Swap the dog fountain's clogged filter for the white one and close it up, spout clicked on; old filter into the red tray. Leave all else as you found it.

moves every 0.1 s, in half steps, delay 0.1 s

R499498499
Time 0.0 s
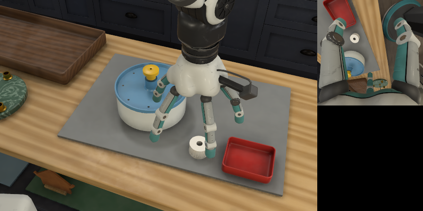C545 R517622363500600500400500504158t500410647i585472647m553573647r447573647l415472647e459495310

B501495500
B503482500
B505467500
B505460500
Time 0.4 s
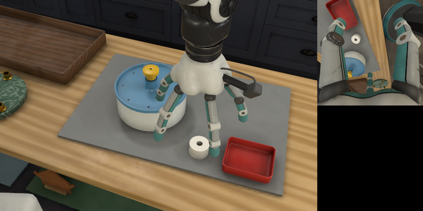C545 R523621364501600500400501504158t500410647i585472647m553573647r447573647l415472647e466495311

B505464500
B503477500
hold
hold
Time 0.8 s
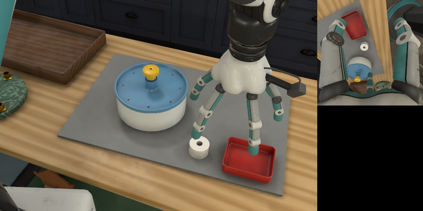C545 R535622365500600500400500504158t500410647i585472647m553573647r447573647l415472647e477494311

hold
hold
hold
hold
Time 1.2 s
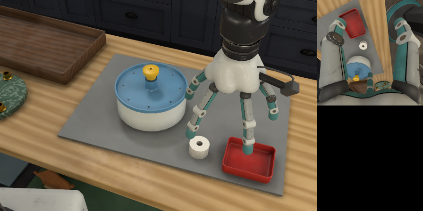C545 R534622365500600500400500504158t500410647i585472647m553573647r447573647l415472647e476495312

hold
hold
R491494508t500501500i499500500m499499500r501499500l501500500
R485492519t500505500i495502500m497496500r503496500l505502500
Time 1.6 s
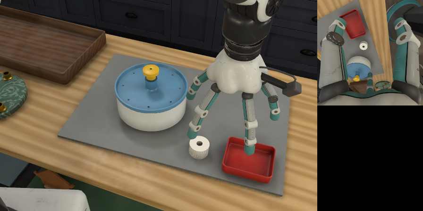C545 R534621366500600500400500504158t500411647i585472647m552572647r448572647l415472647e476494312

R475496535t500508500i492503500m495494500r505494500l508503500
R464502547t500510500i491503500m494492500r506492500l509503500
R458506558500498500500t500510500i491503500m494492500r506492500l509503500
R457508562t500507500i491503500m494492500r506492500l509503500
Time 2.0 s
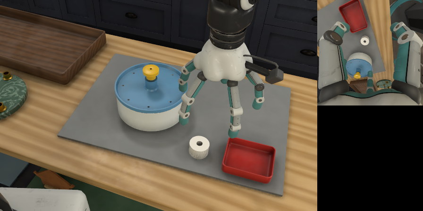C545 R527622375500600499400500504139t500422647i574476647m546563647r454563647l426476647e474495316

R455510564t500506500i490503500m494492500r506492500l510503500
R454512565t500505500i490503500m494491500r506491500l510503500
R455512566t500506500i490503500m494491500r506491500l510503500
R455512564t500507500i490503500m494491500r506491500l510503500
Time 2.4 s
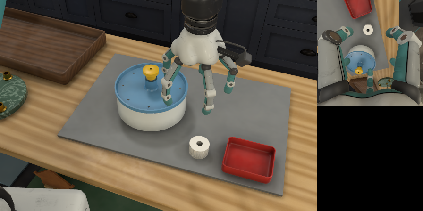C545 R516625392500600499400500504115t500431647i561480647m537551647r463551647l439480647e473499324

R454510562t500508500i490503500m494491500r506491500l510503500
R455510564t500508500i489504500m493491500r507491500l511504500
R455510564501498501500t500508500i489504500m493491500r507491500l511504500
R455510564t500508500i490503500m494492500r506492500l510503500
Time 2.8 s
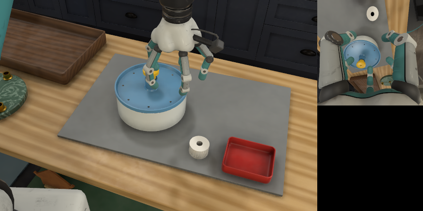C545 R506628407500600499400500503090t500441647i548484647m530541647r470541647l452484647e471503333

R455512564t500508500i495501500m497496500r503496500l505501500
R455512564t500509500i496501500m498497500r502497500l504501500
R460510560
R464508553t500509498i485505496m491487496r509487496l515505496
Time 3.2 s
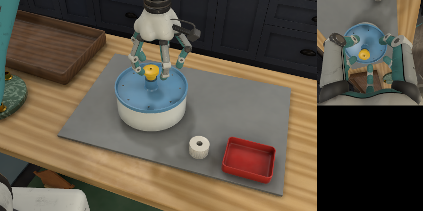C545 R496630421500600499400500503077t500451647i543486647m527537647r473537647l457486647e468509341

R473506539t500502500i499501500m499499500r501499500l501501500
R482502525t500503500
R491500511i506498501m504505501r496505501l494498501
hold
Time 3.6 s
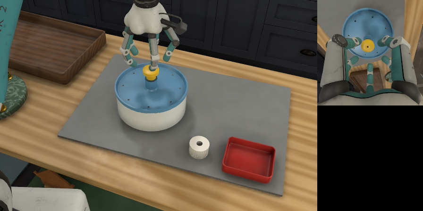C545 R493631426500600499400500503072t500455647i542487647m526535647r474535647l458487647e467512345

hold
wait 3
R502496496
hold
hold
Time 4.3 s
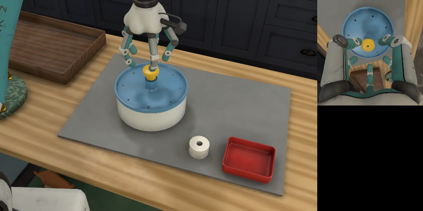C545 R493631426500600500400500503073t500455647i543486646m526536646r474536646l457486646e467512345

hold
R507504499t500503500i497501500m498497500r502497500l503501500
R513510499t500505500i496501500m497496500r503496500l504501500
R511522500t500505500i496501500l504501500
R506532500t500505500i496501500m497496500r503496500l504501500
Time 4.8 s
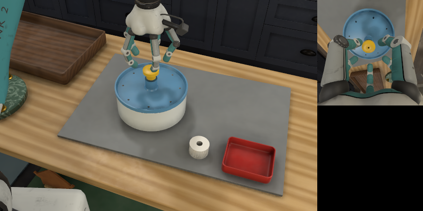C545 R495633426500600500400500503067t500459647i540487646m524533646r476533646l460487646e468514346

R501536499t500505500i496502500m497496500r503496500l504502500
R500532497501498499500t500505500i496502500m497496500r503496500l504502500
R499524496t500504500i496501500m497496500r503496500l504502500
R497514497500500500500i496501500l504501500
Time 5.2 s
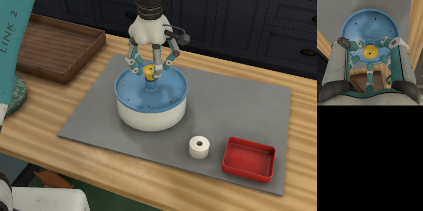C545 R495641426500600500400500502055t500465647i535489646m521529646r479529646l465489646e469517349

R499506499t500508497i489503496m493491496r507491496l511503496
R501502499t500501500i499500500m499499500r501499500l501500500
Rt500502499i497501499m498498499r502498499l503501499
Rt500511496i485505494m491488494r509487493l515505494
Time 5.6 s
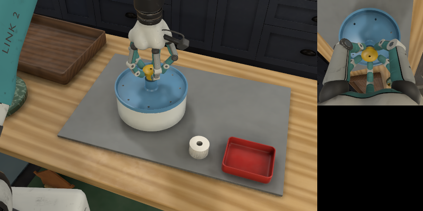C545 R495642426500600500400500502045t500469646i530490645m518524645r482525645l470490645e469517349

Rt500525487i467511480m480472480r520472479l533511480
Rt500531480i461513470m475465468r526464467l541513468
hold
R500488497m476467469
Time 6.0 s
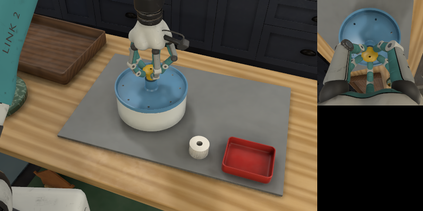C545 R495642426500600500400500502036t500474644i524492643m515521644r484522644l474492644e469517350

R500472497i464511472
R500458497r525466469
R500460497
R500472500
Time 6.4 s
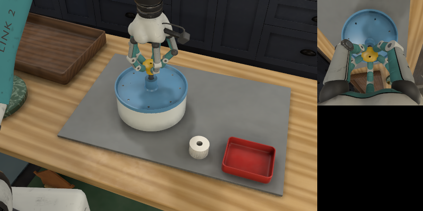C545 R495635426500600500400500502036t500474644i524492643m515521644r485522644l474492644e468514347

R500486500
hold
hold
R483498491
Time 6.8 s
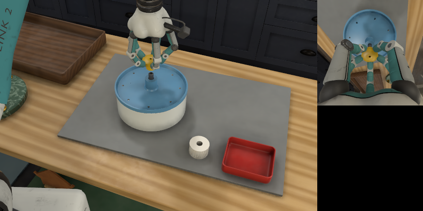C545 R495634426500600500400500502036t500474644i524492643m515521644r485522644l474492644e468514346

R462502483
R436510475
R416520469
R406528464
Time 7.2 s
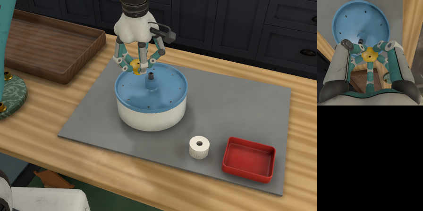C545 R479638420500600500400500502036t500474644i524492643m515521644r485522644l474492644e462510344

R405532463
R406536464
R412542467
R423550471
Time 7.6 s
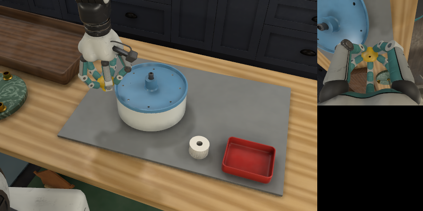C545 R459647413500600500400500502036t500474644i524492643m515521644r485522644l474492644e453508344

R434556474i464512472m475468469r523465469
R450564479
R462570483
R478570488
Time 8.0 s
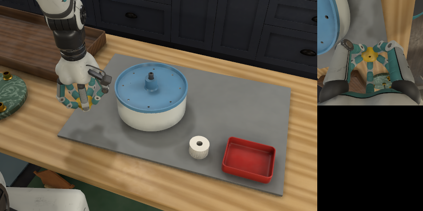C545 R448662409500600500400500502036t500474644i524493643m515521644r484522644l474491644e448514350

R490562493
R497544497
R500526497t500523487i471509481m480474479r520472479l532511479
R503512497t500508496i489503495m492490494r507489494l512504494
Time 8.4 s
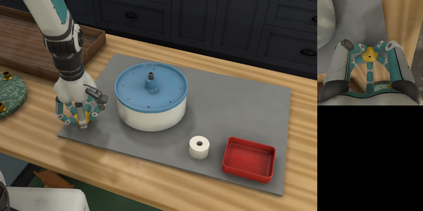C545 R447671409500600500400500502037t500474644i524493643m515521644r484522644l474492644e447521356

R501504499t500499500i500500501m500499500r500499500l501500500
Ri501500500m500501500r499500500l500499500
Rl500500499
Rt500500499i500500499m500500499r500500499l500500499
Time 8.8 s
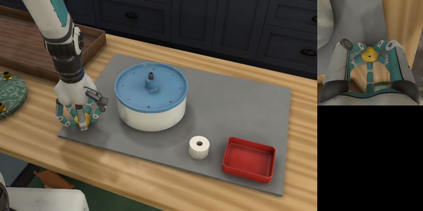C545 R447671409500600500400500502041t500471644i526492644m516523644r483523645l472490645e447521356

Rt500498500i501500500m501502500r499502500l498500500
Rt500493501i507498501m505506501r496506501l493498501
Rt500490502i510496502m506508502r495508502l491497502
R503486497t500493502r496506502l493498502
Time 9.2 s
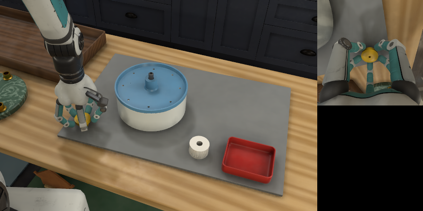C545 R447671409500600500400500502056t500463646i534489645m521529646r479529646l465489645e447521356

R503468497r498503501
R504446499t500503501i498501501m499498501r502497501l502501501
R508428500t500504500i497501501r502497500l504501500
R518422505r502497500
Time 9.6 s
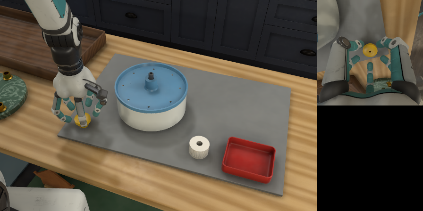C545 R449659409500600500400500502054t500465647i534489647m521529647r479528647l466489646e448514350

R534428510t500508497i490503496m493491496r507490496l511504496
R552436517t500501500i499500500m499499500r501499500l501500500
R569444524i501500501l499500501
R580452527
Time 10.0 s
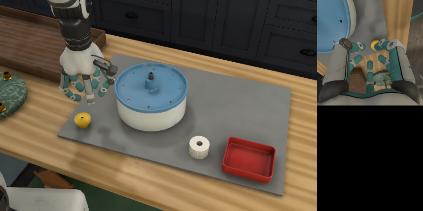C545 R461645414500600500400500502049t500467646i531490646m519526646r481526646l469490646e452508344

R588460530
R592468531r499501500
R594474530
R591480530
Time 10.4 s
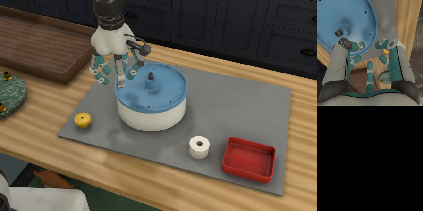C545 R478639420500600500400500502051t500467646i532490647m520527647r480527647l468490646e461510345

R588484530
R573494525
R549506514
R525508507
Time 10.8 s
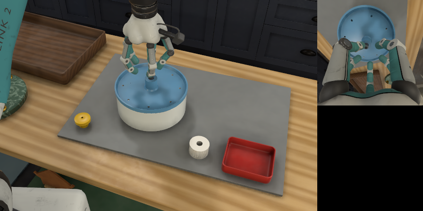C545 R494638426500600500400500502051t500467646i532490647m520527647r480527646l468490646e468515348

hold
hold
hold
hold
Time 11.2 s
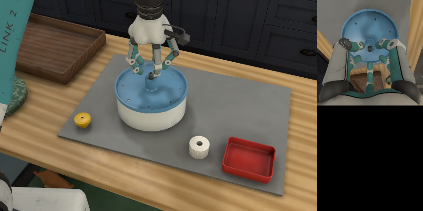C545 R495639426500600500400500502051t500467646i532490647m520527647r480527646l468490646e469516348

hold
R499500499
hold
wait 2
R500514497t500503500i497501500m498498500r502497500l503501500
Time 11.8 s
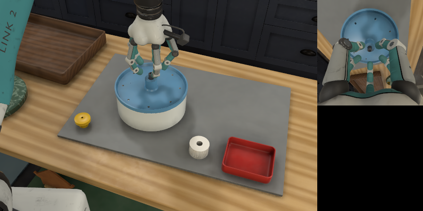C545 R495639426500600500400500502051t500467646i532490647m520527647r480527646l468490646e468516348

R500532497t500507497i490503496m494491496r506492496l510503496
R500544500t500501500i499500500m499499500r500499500l501500500
R500548500t500502501i499500501m499499501r501499501l501500501
R500538497t500501500i497501499m498497499r502497499l503501499
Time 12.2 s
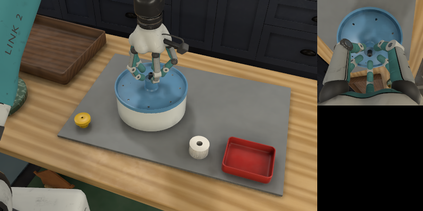C545 R495649426500600500400500502043t500470646i528491646m517524646r482524646l472491646e470520352

R500524497t500513494i481506491m489484491r512484491l519506491
R500510497t500501501i499500501m500500501r500500501l501500501
Rt500505499i493502498m496494498r504495498l507502498
Rt500512494i483506490m489485490r510486491l517507490
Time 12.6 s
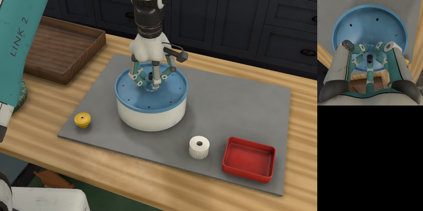C545 R495651426500600500400500502029t500476645i520493644m513518644r487518644l479492644e470522353

Rt500521487i473509480m483476480r517477481l528510480
R500496497
R500478497r515478483l526509482
R501458499t500521487i472509480m483475479r516475480l529510479
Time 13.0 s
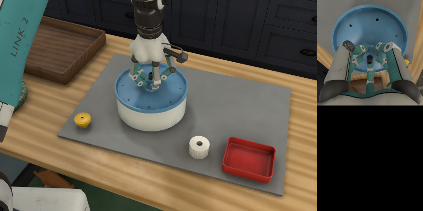C545 R495649426500600500400500502026t500478644i519494643m512517643r489517643l480493643e470521352

R500440497t500522486i470510478m482474477r517474478l531511477
R500430497
R500438497l530511477
R501454499
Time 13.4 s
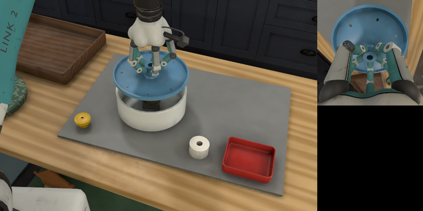C545 R495636426500600500400500502026t500478643i519494643m511517643r489517643l480493643e468515347

R500476500
R500490500
hold
hold
R519494496
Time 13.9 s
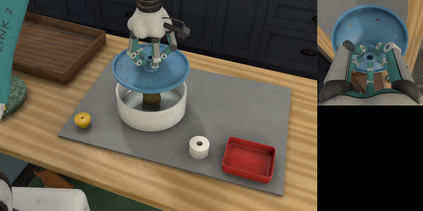C545 R495634426500600500400500502026t500478643i519494643m511517643r489517643l480493643e468514347

R540490496
R567492495
R588496494m483473477
R599500492
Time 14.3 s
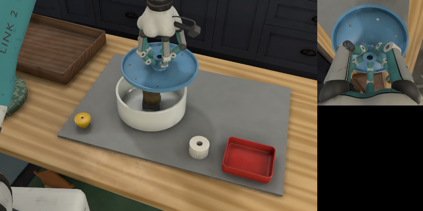C545 R508633426500600500400500502026t500478643i519494643m511517643r489517643l480493643e474516347

R602502492
R602504492
R601504493
R589506493
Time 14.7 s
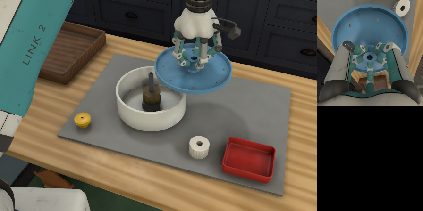C545 R528634425499600500400499502026t500478643i519494643m512517643r489517643l480493643e485524348

R577510494
R562522496
R551538496
R540558496m483473477r516474478
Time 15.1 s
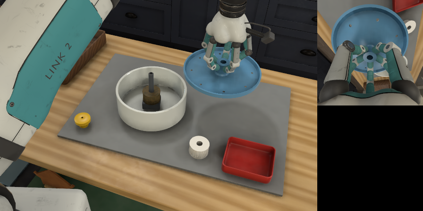C545 R546640424499600500400499502026t500478643i519494643m512517643r489517643l480493643e493534349

R530574497
R521588496
R514592498
R504580499
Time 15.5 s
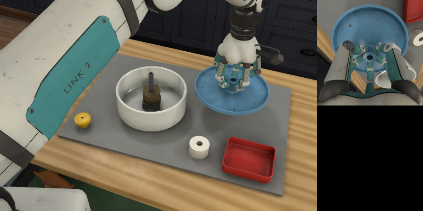C545 R551657424499600499400499502026t500478643i519494643m512517643r489517643l480493643e498548352

R499562499
R497538497
R499522499t500517490i477508484m487478484r512479485l524509484
R499508499t500506497i491503496m495492496r504492496l509503496
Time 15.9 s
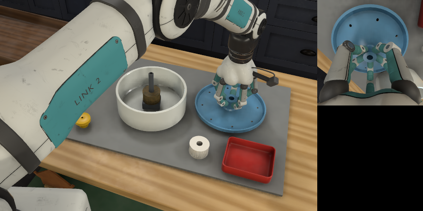C545 R552670424500600500400500502026t500478643i519494643m512517643r489517643l480493643e499555354

R497504497t500499500i500500501m500500501r500500501l500500501
Ri501500500m500501500r500501500l499500500
Rm500500499r500500499
Rt500500499i500500499m500500499r500500499l500500499
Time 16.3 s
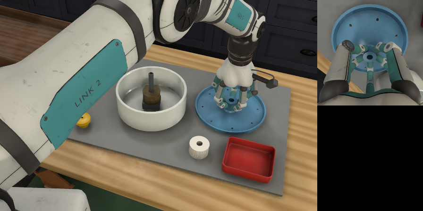C545 R552670424500600500400500502030t500475644i521493644m512519644r488518644l478492644e499555354

Rt500498499i502499499m502502499r498502499l498500499
Rt500496500i503499500m503503500r498503500l497499500
Rt500496500i503499500r498503500l497499500
R499484499t500497501i504499501m503503501r497503501l496499501
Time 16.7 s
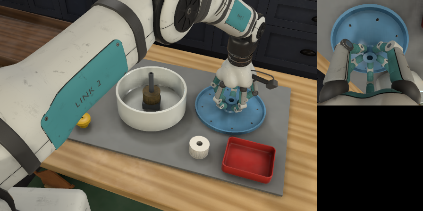C545 R552671424500600500400500502035t500473643i523492643m514521643r486521643l476492643e499556354

R499462499t500492502i509497502m505507502r494507502l491498502
R496440498t500488503i513496503m508511503r492510503l488496503
R490426498t500489502i512496502m508510502r492510503l488496502
R477422499i509497501m505507501r495507502
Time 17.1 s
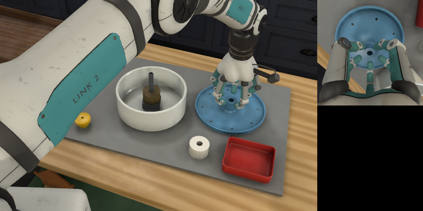C545 R551660424500600500400500502060t500461646i535488646m522530646r478530646l465488646e498547352

R459428500r497504501
R436436502t500499500m501502500l498500500
R416444501t500499500
R404454502l499500500
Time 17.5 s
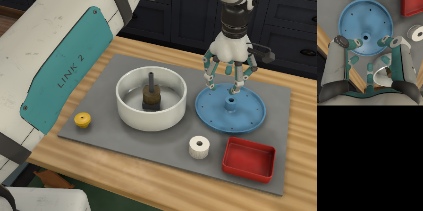C545 R541647424500600500400500502067t500458646i540487646m524534646r476534647l460487646e490532350

R398462502
R394470504
R394474504
R395480502
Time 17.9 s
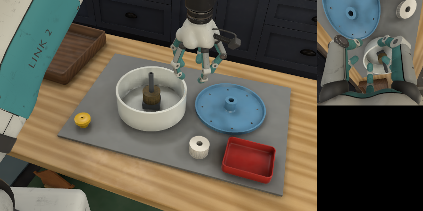C545 R515639425500600500400500502068t500458646i540487646m525534646r476534647l460487646e478520348

R395486502
R412494503
R441504501
R469508499
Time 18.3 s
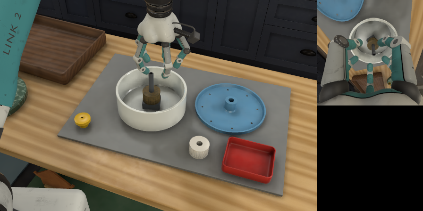C545 R496638426501600500400501502068t500458646i540487646m525534646r476534647l460487646e469516348

R490506498
R499500499
hold
hold
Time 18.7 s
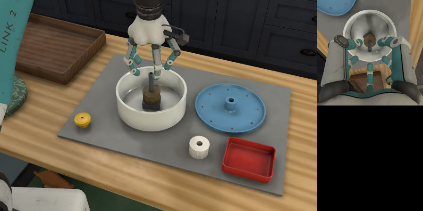C545 R495639426500600500400500502068t500458646i540487646m525534646r476534647l460487646e468516348

R500516497t500503500i498501500m499498500r502498500l503501500
R501538499t500502499r502497499l503501499
R501558499t500507498i490503497m494492497r507491497l510503497
R501568499t500501500i499500500m499499500r500499500l501500500
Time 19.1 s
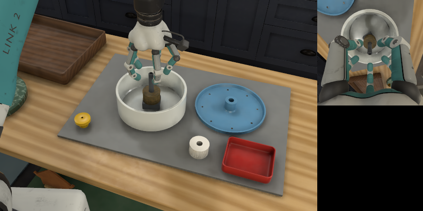C545 R495647426500600500400500502060t500461645i537488646m523531646r478530646l464488645e470520351

R500568497t500502500i497501500m498497500r502497500l503501500
R500562497t500506499i492503498m495493498r505493498l508503498
R500546497t500501501i499500501m500500501r500500501l500500501
R500528497t500501500i498501500m499498500r501498500l501501500
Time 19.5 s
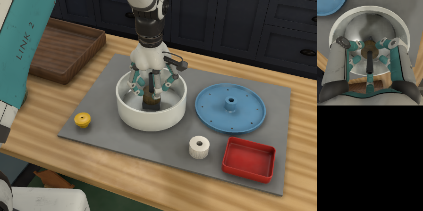C545 R495661426500600500400500502051t500465646i532490645m520527645r481526646l468490645e471527356

R500512497t500498501i504499502m503503502r497505502l496499502
Rr498503501
Rt500499501
Rt500500501i499500500m499499500r501499500l501500500
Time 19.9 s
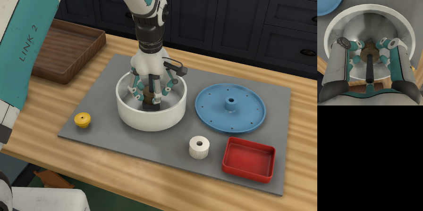C545 R495662426500600500400500502055t500464647i534489646m521528646r479529647l466489646e472528357

Rt500504500i496501500m497496500r503496500l504501500
Rt500505500
Rt500505500i496501500m497496500r503496500l504501500
Rt500505500i496501500m497496500r500499500l504501500
Rt500500499i496502500m499500500l500499500
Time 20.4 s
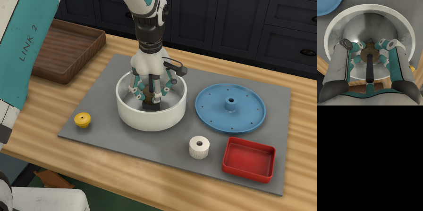C545 R495662426500600500400500502048t500468647i530490647m519525647r481527647l470490647e471528357

Rt500502499i499500499m499499499r501498499l501500499
Rt500508497i492502497m494492496r507491496l509503496
Rt500514495i485505493m490485492r512484492l518506492
Rt500517493i480506490m487481489r514481489l522507490
R500494497
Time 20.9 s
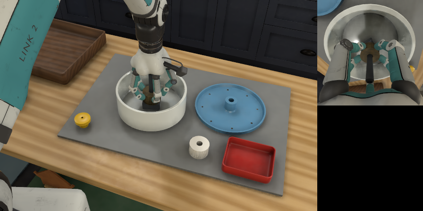C545 R495662426500600500400500502045t500469646i528491646m518524646r482525647l471491646e471528357

R500478497l519507491
R500454497
R500426497
R500406497
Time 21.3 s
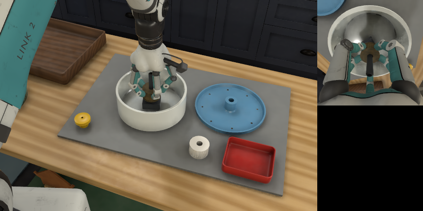C545 R495655426500600500400500502044t500470646i528491646m518524646r482525646l471491646e470523353

R500400497
R501406499
R506428495
R515450486
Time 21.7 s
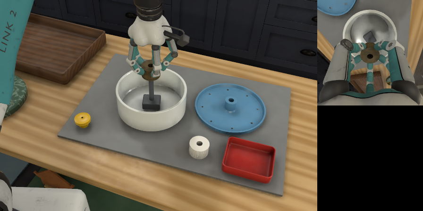C545 R495635426500600500400500502044t500470646i528491646m518524646r482525646l471491646e468513346

R532472473m486483490r514482490
R551488461
R567504446
R576514437
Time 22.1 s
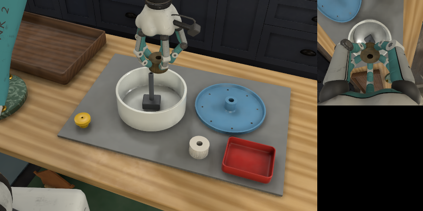C545 R506631418500600500400500502044t500470646i528491646m518524646r482525646l471491646e472510341

R579520435
R580524436
R577528436
R576528437
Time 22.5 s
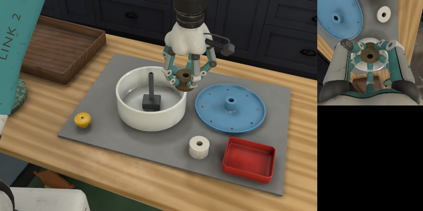C545 R523636404500600500400500502044t500470646i528491646m518524646r482525646l471491646e480510337

R576530437
R576532437
R574532436
R576532437
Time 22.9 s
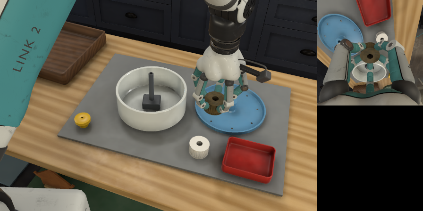C545 R540644390499600500400499502044t500470646i528491646m518524646r482525646l471491646e490513333

R574532439
R567530443
R551524455
R536516469
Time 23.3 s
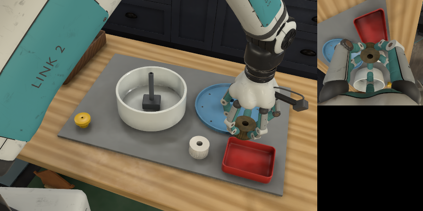C545 R554650379499600500400499502044t500470646i528491646m518524646r482525646l471491646e499518330

R518506484
hold
hold
hold
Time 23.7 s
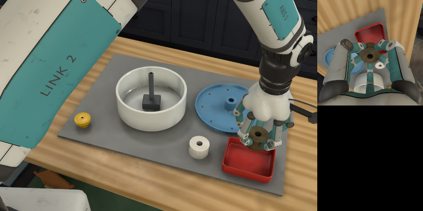C545 R558652377500600500400500502044t500470646i528491646m518524646r482525646l471491646e501519329

hold
hold
hold
R497496497
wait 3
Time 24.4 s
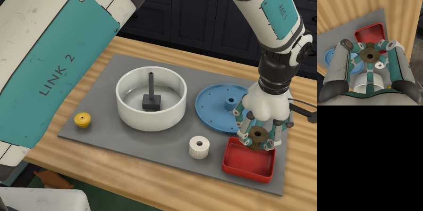C545 R558652377500600500400500502044t500470646i528491646m518524646r482525646l471491646e500519329

R495508494
R490518490
R489536488
R490550490
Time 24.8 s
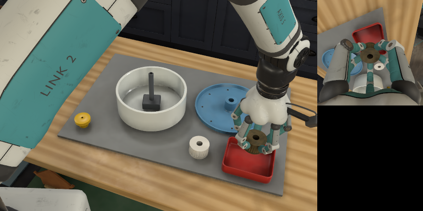C545 R556658375500600500400500502044t500470646i528491646m518524646r482525646l471491646e501521330

R493556493
R497554497
R499540499
R499522499t500512495i485504493m489488493r511487493l515504494
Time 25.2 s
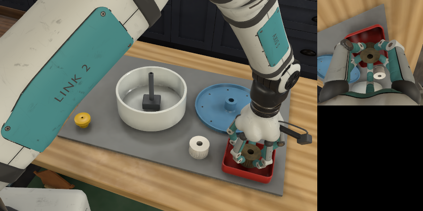C545 R556669375500600500400500502044t500470646i528491646m518524646r482525646l471491646e505527333

R499508499t500504498i495501498m496496498r504495498l505502498
R499502499t500499500i501500500m501500500r499500500l499500500
hold
Rm500501500r500501500
Rt500499500i501500500m500501500r500501500l499500500
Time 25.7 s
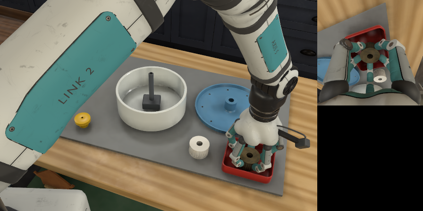C545 R556669375500600500400500502049t500468647i530491646m519526646r481527647l469490646e506528333

Rt500497500i502499500m501502500r499502500l497499500
Rt500496500i504498500m502503500r498503500l496499500
Ri503499500l498499500
R499486496l498499500
R497464497t500496500i505498500m503504500r497503500l495498500
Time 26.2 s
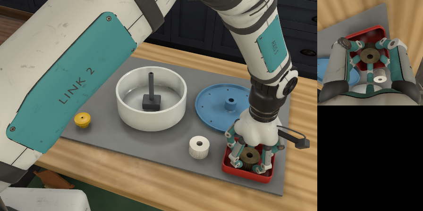C545 R556668374500600500400500502056t500464647i534489646m521529647r479530647l466489646e505528333

R493454501t500494500i507498500m504506500r496505500l493498500
R484462504
R461476511t500497500
R431486523
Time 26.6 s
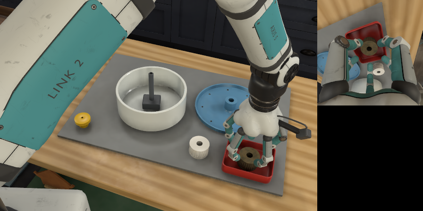C545 R552661376500600500400500502068t500458647i540487646m525534647r475534647l460487646e501522332

R407494529
R398498532
R409500528
R431498520
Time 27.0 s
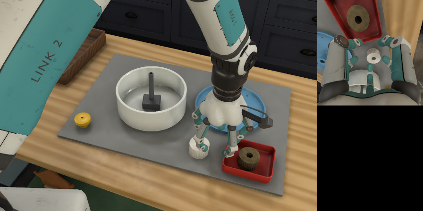C545 R530661383500600500400500502069t500458647i540487646m525534647r475534647l459487646e491517336

R459500511
R484498504
R497498500
hold
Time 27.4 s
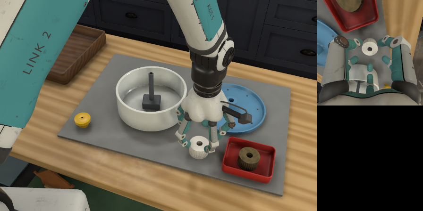C545 R526661385500600500400500502069t500458647i540487646m525534647r475534647l459487646e489516337

hold
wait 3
R501500499
hold
R499498499
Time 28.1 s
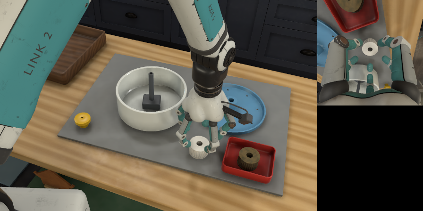C545 R526661385500600500400500502069t500458647i540487646m525534647r475534647l459487646e489516337

hold
R499500499t500502500i499500500m499499500r502498500l501500500
R499510499t500501500r501499500
R497522500t500505499i494502499m496494499r505494498l506502499
R497530500t500502500i499500500m499499500r501498500l501500500
R499534499t500503500i497501500m498498500r501498500l503501500
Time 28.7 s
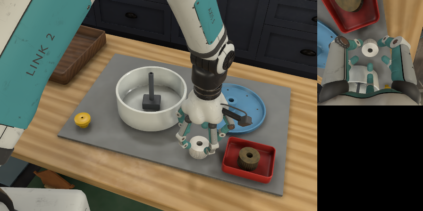C545 R526666385500600500400500502061t500461646i537488646m523531646r478531646l463488646e490519339

R500526497t500501500m499498500r501499500
R499518496t500506498i491503498m494492497r506492497l509503498
Rt500501500i499500500m499499500r501499500l501500500
R499502499t500502500i497501500m498498500r502498500l503501500
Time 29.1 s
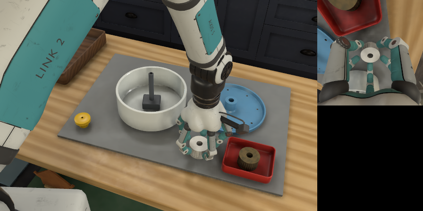C545 R526670385500600500400500502052t500465646i533490645m520527645r480527645l467489645e492522341

Rt500506499i492502498m495494498r505493498l508502498
Rt500501501i499500501m500499501r500499501l501500501
Rt500503501i498501501m499498501r501498501l502501501
Rt500502499i497501499m498498499r502498499l503501499
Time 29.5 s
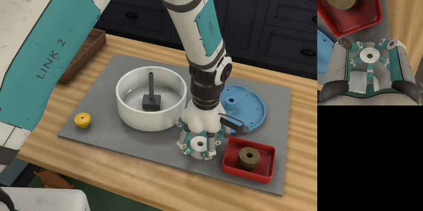C545 R526670385500600500400500502048t500467647i531490646m519526646r482525646l469490646e492522341

Rt500508496i488504495m493490495r507490495l511504495
Rt500513494i482506491m489484491r511484491l518506491
R499494499
R499476499
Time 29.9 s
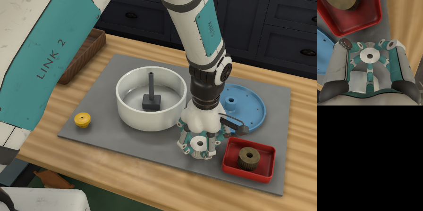C545 R526670385500600500400500502044t500469645i529490645m517524645r483523645l471491645e492522341

R499456499r510486492
R494436503
R487422512
R479420525
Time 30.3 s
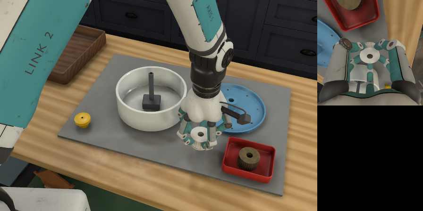C545 R524655387500600500400500502044t500469645i529490645m517524645r483523645l471491645e487514337

R472426537
R460434551
R453442561l517504493
R448450568
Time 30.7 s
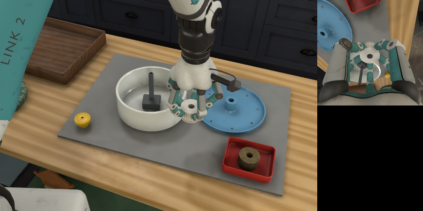C545 R517643397500600500400500502044t500469645i529490645m517524645r483523645l471491645e478508336

R445458573
R442462576
R442466576
R444472575
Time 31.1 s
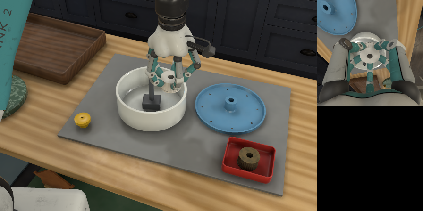C545 R504634414500600500400500502044t500469645i529490645m517524645r483523645l471491645e471509340

R448482568
R462494550
R476504528
R491504511
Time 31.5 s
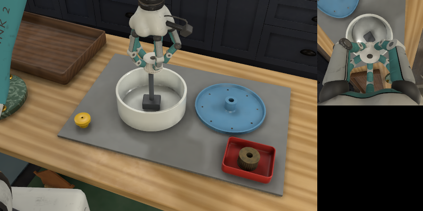C545 R495633426500600499400500502044t500469645i529490645m517524645r483523645l471491645e468513346

hold
hold
hold
hold
R499512499
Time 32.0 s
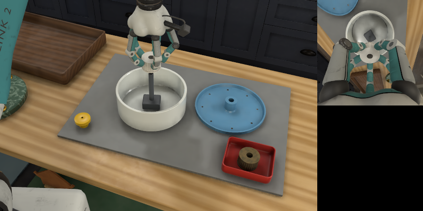C545 R495633426500600500400500502044t500469645i529490645m517524645r483523645l471491645e468513346

R497524500
R497526500
R499522499
R500526497
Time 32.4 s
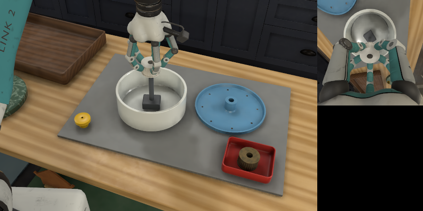C545 R495639427500600500400500502044t500469645i529490645m517524645r483523645l471491645e468516348

R500534497
R500548497m491485492
R500562497
R501568499
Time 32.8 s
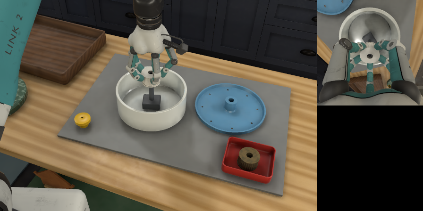C545 R495650426500600500400500502044t500469645i529490645m517524645r483523645l471491645e470521352

R501564499
R500552497
R500536497
R499518499
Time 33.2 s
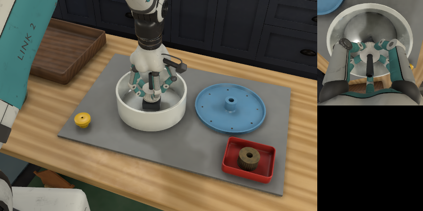C545 R495662426500600500400500502044t500469645i529490645m517524645r483523645l471491645e471528357

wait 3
R500500497t500506498i491504497m496492497r505493497l509502497
Rt500500501i499500500m500499500r500499500l501500500
R501500499t500499500i501500500m500501500r500501500l499500500
hold
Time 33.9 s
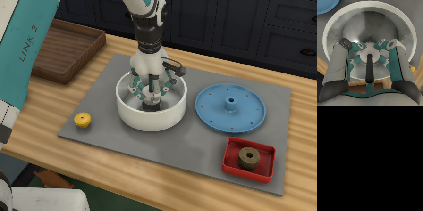C545 R495663427500600500400500502047t500467646i531490646m518525645r482525645l469490645e471529357

Rt500499499i500500499m500500499r500500499
R500496497i501500500m501500500r499501500l499499500
R500480497t500495500i505499500m503504500r497504500l495498500
R500456497t500492501i509497501m507509501r494509501l491497501
R500428497m506508501
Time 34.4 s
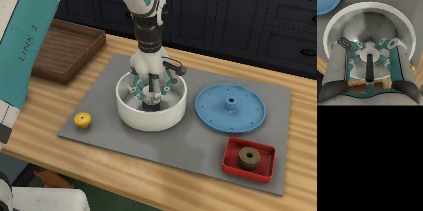C545 R495660427500600500400500502053t500464646i533489645m520527645r480527645l466489645e471526355

R499410499t500501501i500500501m500500501r500500501l501500501
R500412500m498498501
R503426497t500505500m498497500
R517448498t500504500i496502500m497497500r502497500l504501500
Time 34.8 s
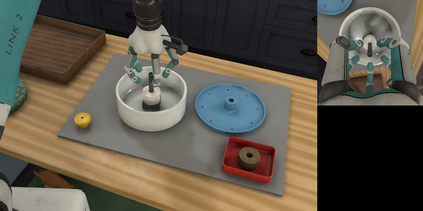C545 R495642427500600500400500502059t500462647i536488646m522531647r479530646l465488647e469516349

R535472497t500504499i495502499m497496499r503496499l505502499
R561494495t500501500i499500500m500499500r500499500l501501500
R585510494t500501500i498500500m499499500r501499500l502501500
R595522493i500500501r499501500l499500500
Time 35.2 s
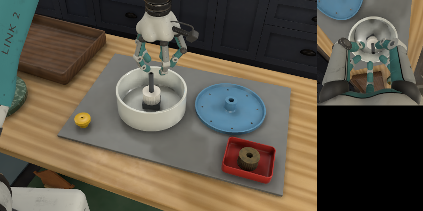C545 R507638426500600500400500502052t500466646i533489646m520528646r480527646l468490646e474518348

R596528492
R596532492
R594536492
R592538493
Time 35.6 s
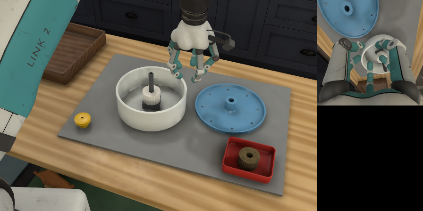C545 R526644425499600500400499502052t500466646i533489647m520527646r480528646l467490646e485528350

R592538493
R587542493
R577544494
R554542496
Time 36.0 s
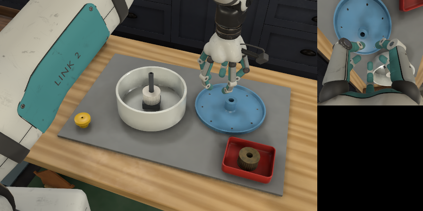C545 R548655424499600499400499502052t500466646i533489647m520527646r480528646l467490646e496543352

R530534497
R509518497
hold
R499496499
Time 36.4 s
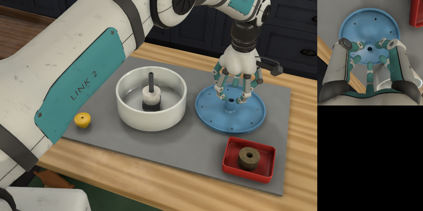C545 R552660424500600500400500502052t500466646i533489647m520527646r480528646l467490646e498548352

hold
R499500499t500501500i497501499m500499500l501500500
R499512499t500503500m498497500r502497500l504501500
R499524499
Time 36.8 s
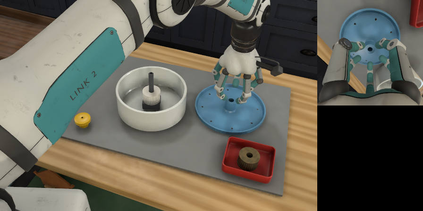C545 R552661424500600500400500502051t500467646i531490647m520527646r480528646l468490646e498549353

R499534499t500501500m500499500r500499500l501500500
R499536499t500507498i489504497m494492497r505493497l509503497
R497530497t500501500i500500501m500499500r500500501l501500500
R499520499t500502501i499500501m499499501r502498501l502501501
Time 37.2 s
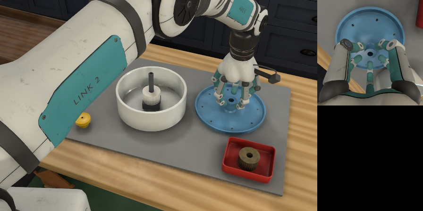C545 R552668424500600500400500502040t500472646i525492645m516522645r483523645l474491645e499555354

Rt500508497i489503496m493491496r507491496l511503496
Rt500500501i499500500m500501500r500500501l500500501
Rt500502499i497501499m498498499r502498499l503501499
Rt500510495i487505493m491488493r509488493l514505493
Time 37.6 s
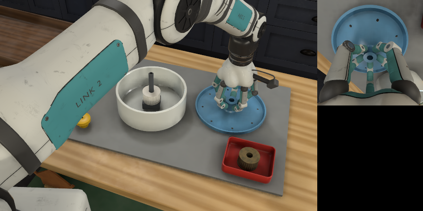C545 R552671424500600500400500502034t500475646i522492645m514520645r485520645l477492645e499556354

Rt500523487i471510481m482475481r519474480l529510480
Rt500526483i467511474m479471473r521471474l534511473
R499494499t500525484m480471474r519472475l533511474
R499476499l532511475
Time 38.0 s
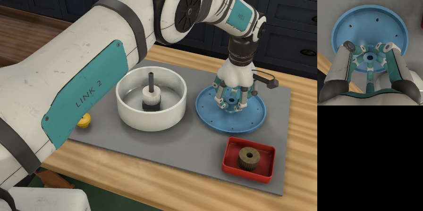C545 R552670424500600500400500502026t500479644i519494643m512517643r489517643l481493643e499556354

R497452497m481472475r518473476
R494424497
R489404500
R479398501
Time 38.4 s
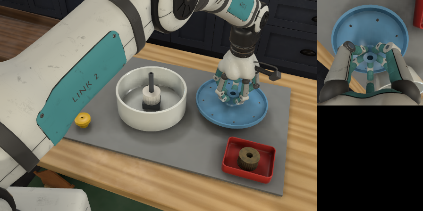C545 R552659424500600500400500502026t500479644i519494643m512517643r488517643l481493643e497545352

R466406499
R453424500
R441440501
R425456502
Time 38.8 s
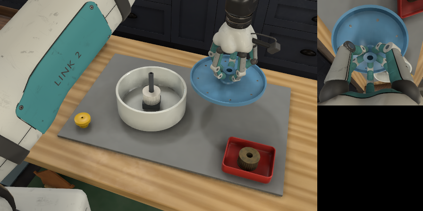C545 R542639424500600500400500502026t500479644i519494643m512517643r488517643l481493643e490530349

R412466503
R404472502
R399472504
R397474504
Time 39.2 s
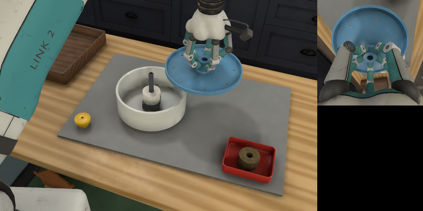C545 R524634425500600500400500502026t500479644i519494643m512517643r488517643l481493643e480519347

R398478502m482471475r518472476l531512475
R402486501
R411494501
R436508502
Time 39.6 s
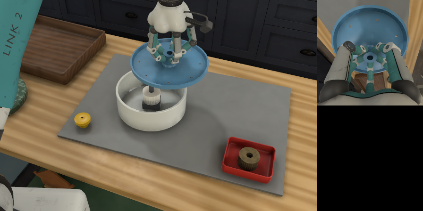C545 R502630426500600500400500502026t500479644i519493643m512517643r489517643l481493643e469513345

R465516500
R487512498
hold
hold
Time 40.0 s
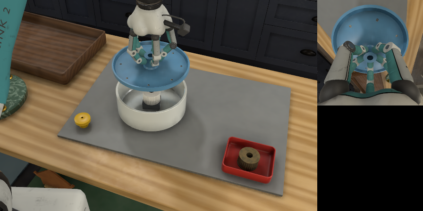C545 R495633426500600500400500502026t500479644i519493643m512517643r489517643l481493643e468513346

hold
hold
R500510500r517472476l531512476
R500522500
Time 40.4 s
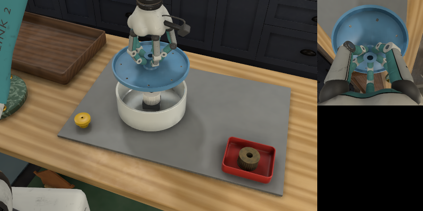C545 R495635426500600500400500502026t500479644i519493643m512517643r488517643l481493644e468514347

R499524499
R500520497
R500520497
R500524497
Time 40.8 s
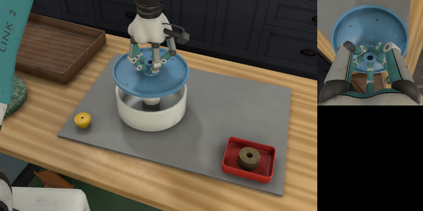C545 R495640426500600500400500502026t500479644i519493643m512517643r488517643l481493644e469516349

R501538499
R501550499
R500546497
R499532499
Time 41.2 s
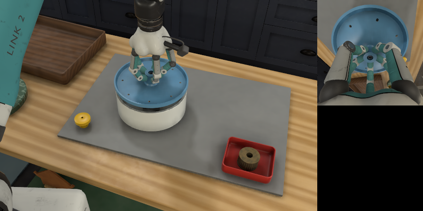C545 R495650426500600500400500502026t500479644i519493643m512517643r488517643l481493644e470521352

R499514499
R500502497m482470474r516471476
hold
hold
R500500500t500519489i475509483m486476483r513477484l525509483
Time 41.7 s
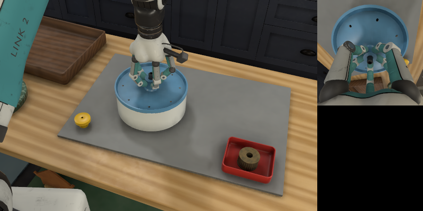C545 R495652426500600500400500502026t500478644i519493643m512517643r488517643l480493644e470522353

Rt500507496i491503495m495491495r505492495l509503495
R500500497t500499500i500500501m500500501r500500501l500500501
R500500497i501500500m500501500r500501500l499500500
hold
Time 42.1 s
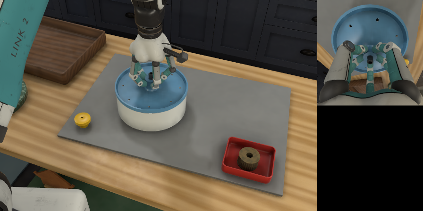C545 R495652427500600500400500502030t500476645i521493644m513519645r487519644l478492645e470522353

R500498497i499501499m499499499r501499499l501501499
R500478497t500499499i500500499m501500499r499500499l500500499
R500454497t500495500i505498500m503504500r496504500l495499500
R500434497t500488501i513496501m508509501r492510501l488496501
R495432494t500487502i515495502m509511502r491511502l486496502
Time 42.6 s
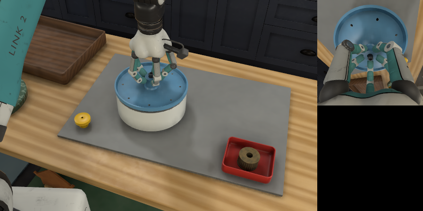C545 R495645426500600500400500502036t500473644i524492644m515521644r485521644l476492644e469518350

R478452491i511497502
R457476483t500496501r497504501
R430500472
R411516466m501501501r499501501
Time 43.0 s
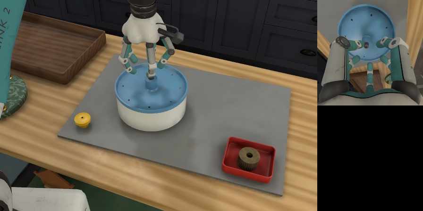C545 R486638423500600500400500502060t500462646i537488646m522531646r478531646l464488646e464512346

R402528463l499500501
R404534461
R405540463
R409546464
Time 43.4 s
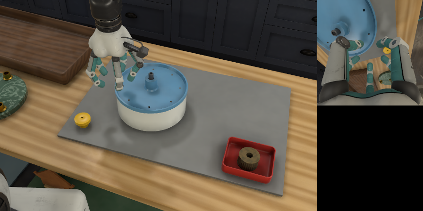C545 R464645415500600500400500502062t500461646i537488646m523532647r477531647l463488647e455509345

R418554468
R429560471
R454556480
R478544488
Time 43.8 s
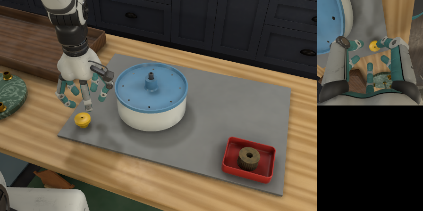C545 R449657409500600500400500502062t500461646i537488646m523532647r477531647l463488647e448513349

R493522496
R500506497
hold
hold
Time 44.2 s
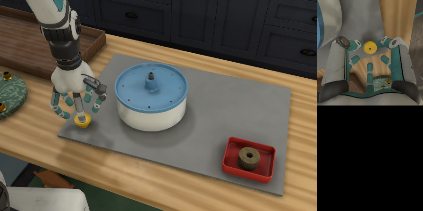C545 R448661409500600500400500502062t500461646i537488646m523532647r477531647l463488647e447515351

hold
hold
R503498500
R504498499
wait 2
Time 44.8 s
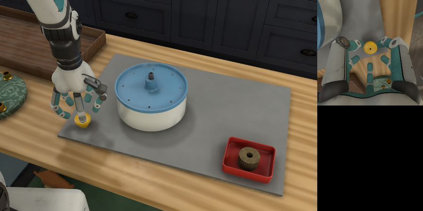C545 R448661409500600500400500502062t500461646i537488646m523532647r477531647l463488647e448515351

hold
R499510499t500503501i498501501m498497500r502497500l503501500
R499524499t500504499i495502499m496495498r504495498l507502498
R500534497t500516494i478507491m486481491r514481491l523507491
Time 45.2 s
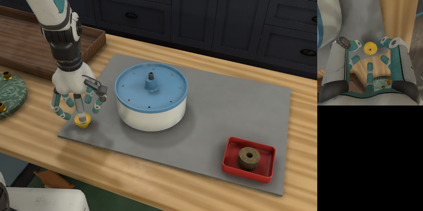C545 R448665409500600500400500502053t500465646i533490646m520528646r480528646l468490646e447516352

R501534499t500502500i498500500m499499500r501499500l502500500
R501528499t500500501i500500501m500500501r500500501l500500501
R501518499t500504499i495501499m497496499r503496499l504501499
R502508496t500498501i503499502m502503502r498503502l496499502
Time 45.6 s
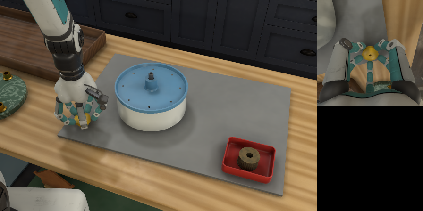C545 R448670409500600500400500502042t500470645i527491645m517523645r483523644l473491645e447521356

Ri504499502
Rt500495502i505499502m504505502r496505502l494498502
Rt500500501i500500501m500500501r500501501l500500501
Rt500504500i496501500m497497500r503497500l504501500
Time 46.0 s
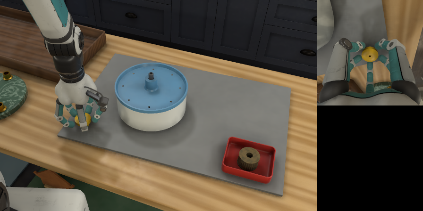C545 R448671409500600500400500502050t500467647i531490647m519527647r481526647l469490647e447521356

R501498499t500505500m497496500r503496500
Rt500505500i495502500m497496500r503496500l505502500
Rt500505500i495502500m497496500r503496500l505502500
Rt500506497i492503496m495493496r505493496l508503496
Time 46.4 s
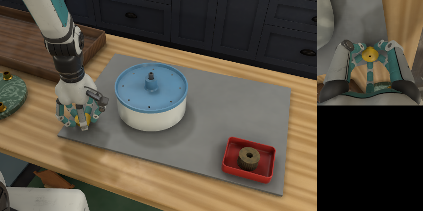C545 R448671409500600500400500502040t500472647i527492647m516523647r484523647l473492647e447521356

Rt500520490i473508484m483477484r517477484l527508484
Rt500531480i459513468m475465468r525465468l541513468
R501494499t500534476i456514462m473463462r527463462l544514462
R501478499m474463464r526464464l543514464
R503458500t500533477i457513463
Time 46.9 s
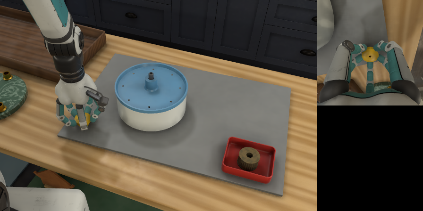C545 R448670409500600500400500502036t500474646i525493646m515521645r485521645l475492645e447520355

R508438500m474463464
R516424502
R529422508
R543428514
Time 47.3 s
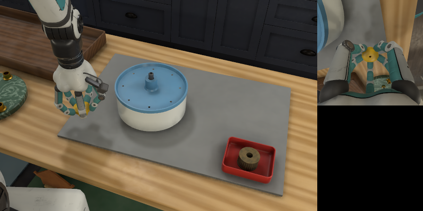C545 R451654410500600500400500502036t500474645i525493645m515522646r485521645l475492645e449511347

R559436519
R570442522
R580450527
R585458530
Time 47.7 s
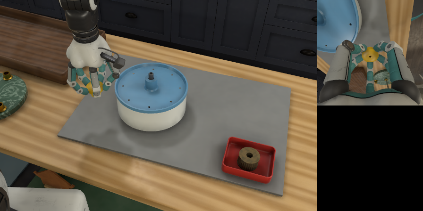C545 R463642414500600500400500502036t500474645i525493645m515522646r485521645l475492645e455507343

R588466530
R591468530
R590472528
R583476527i456512464
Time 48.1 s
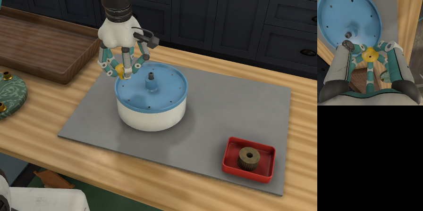C545 R483635422500600500400500502036t500474645i525493645m515522646r485521645l475492645e464510344

R564486522
R542494513
R521498505
hold
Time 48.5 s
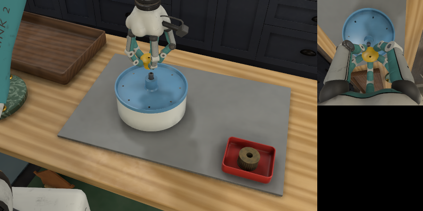C545 R496633426500600500400500502036t500474645i525493646m515522646r485521645l475492645e468513346

hold
hold
hold
R499498499
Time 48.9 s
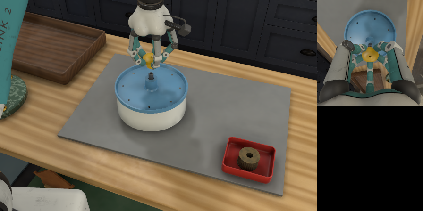C545 R495633426500600500400500502036t500474645i525493646m515522646r485521645l475492645e468513346

R497498497
hold
hold
hold
R499510499
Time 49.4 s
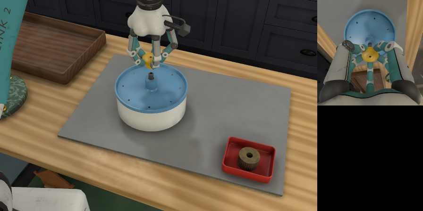C545 R495633426500600500400500502036t500474645i525493646m515522646r485521645l475492645e468513346

R499522499i456511464r527464465
R500526500
R500522500
R500518497
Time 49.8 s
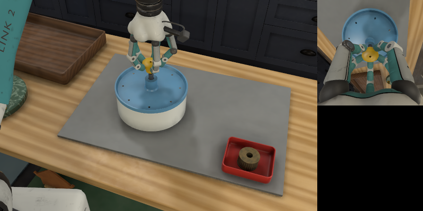C545 R495638427500600500400500502036t500474645i525492646m515521646r485521645l475492645e468516348

R500516497
R500518497
R501518499
R501520499
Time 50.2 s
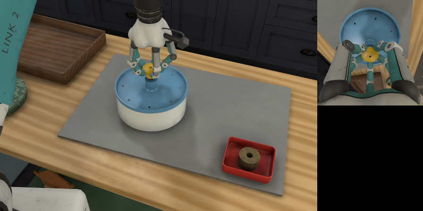C545 R495643427500600500400500502036t500474645i525492645m516521645r485522645l476493645e469518350

R500520497
R500526497
R500532497i457513464r525463464
hold
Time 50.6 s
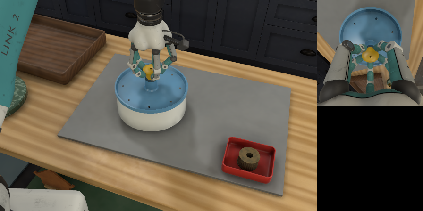C545 R495643427500600500400500502036t500474645i525493645m516521645r485522645l476493645e469519351

hold
R500518497
R500506497
R500498497
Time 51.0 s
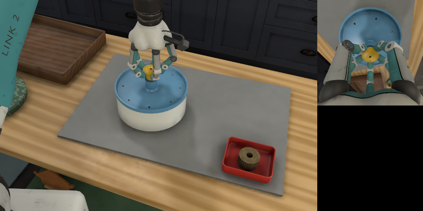C545 R495643427500600500400500502036t500474645i525493645m515521645r485522645l475493645e469518350

R500494497
R500492497
hold
hold
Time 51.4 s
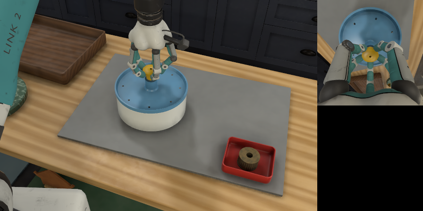C545 R495643426500600500400500502036t500474645i525493645m515522645r485521645l475492645e469518350

R500496497t500518491i475508486m484478486r515479486l525508486
R500498497t500499500i499500500m500499500r500499500l501500500
Ri500500501m501500500r500501500l500501500
Ri500500499l500500499
Rt500500499i500500499m500500499r500500499l500500499
R500498497
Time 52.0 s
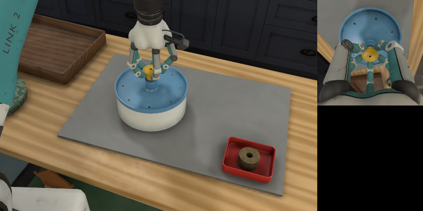C545 R495643426500600500400500502042t500471645i528492646m517524646r484524646l473492646e469518350

R500482497t500496500i504499500m502503500r497503500l496499500
R500462497t500490500i509497500m506508500r494508500l490497500
R499448493t500486501i512495501m508510501r492510501l487495501
R498444483t500487501i512495501m508511501r492510501l487495501
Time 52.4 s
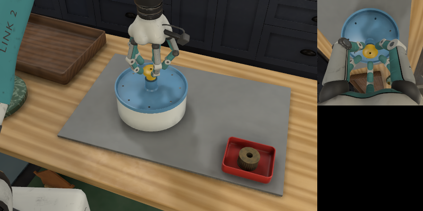C545 R495634425500600500400500502063t500460646i537488646m523531646r477532646l463488646e468514347

R498446466t500489501i511496501m507510501r493510501l489496501
R498452448t500492500i509497500m505508500r494508500l491497500
R495462431t500495500
R496468416
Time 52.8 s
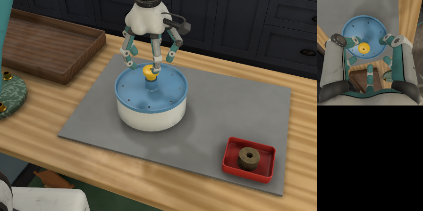C545 R494626415500600500400500502083t500450646i547485647m529540647r471540647l453485647e466504337

R496476411m501501500
R494482412
R495490431
R497494453
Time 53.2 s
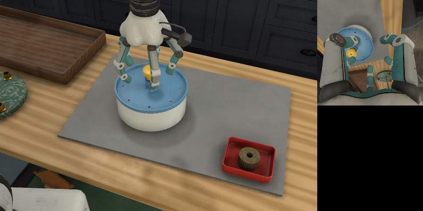C545 R493622397500600500400500502085t500450646i548485647m529541647r470541646l452484647e463496324

R498498477
hold
hold
hold
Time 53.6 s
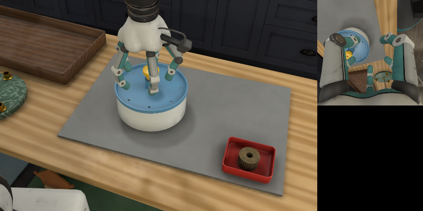C545 R493622395500600500400500502085t500450646i548485647m529541647r470541646l452484647e462495322

hold
hold
hold
hold
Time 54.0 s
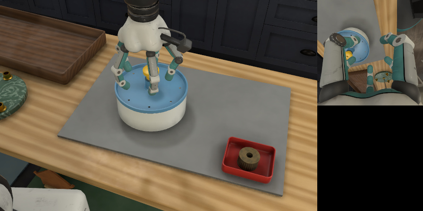C545 R493622395500600500400500502085t500450646i548485647m529541647r470541646l452484647e462495322

hold
hold
hold
hold
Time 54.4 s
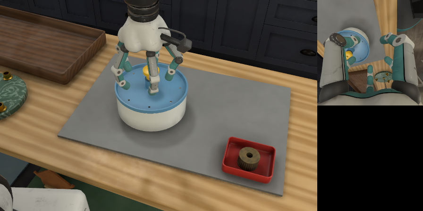C545 R493622395500600500400500502085t500450646i548485647m529541647r470541646l452484647e462495322

done
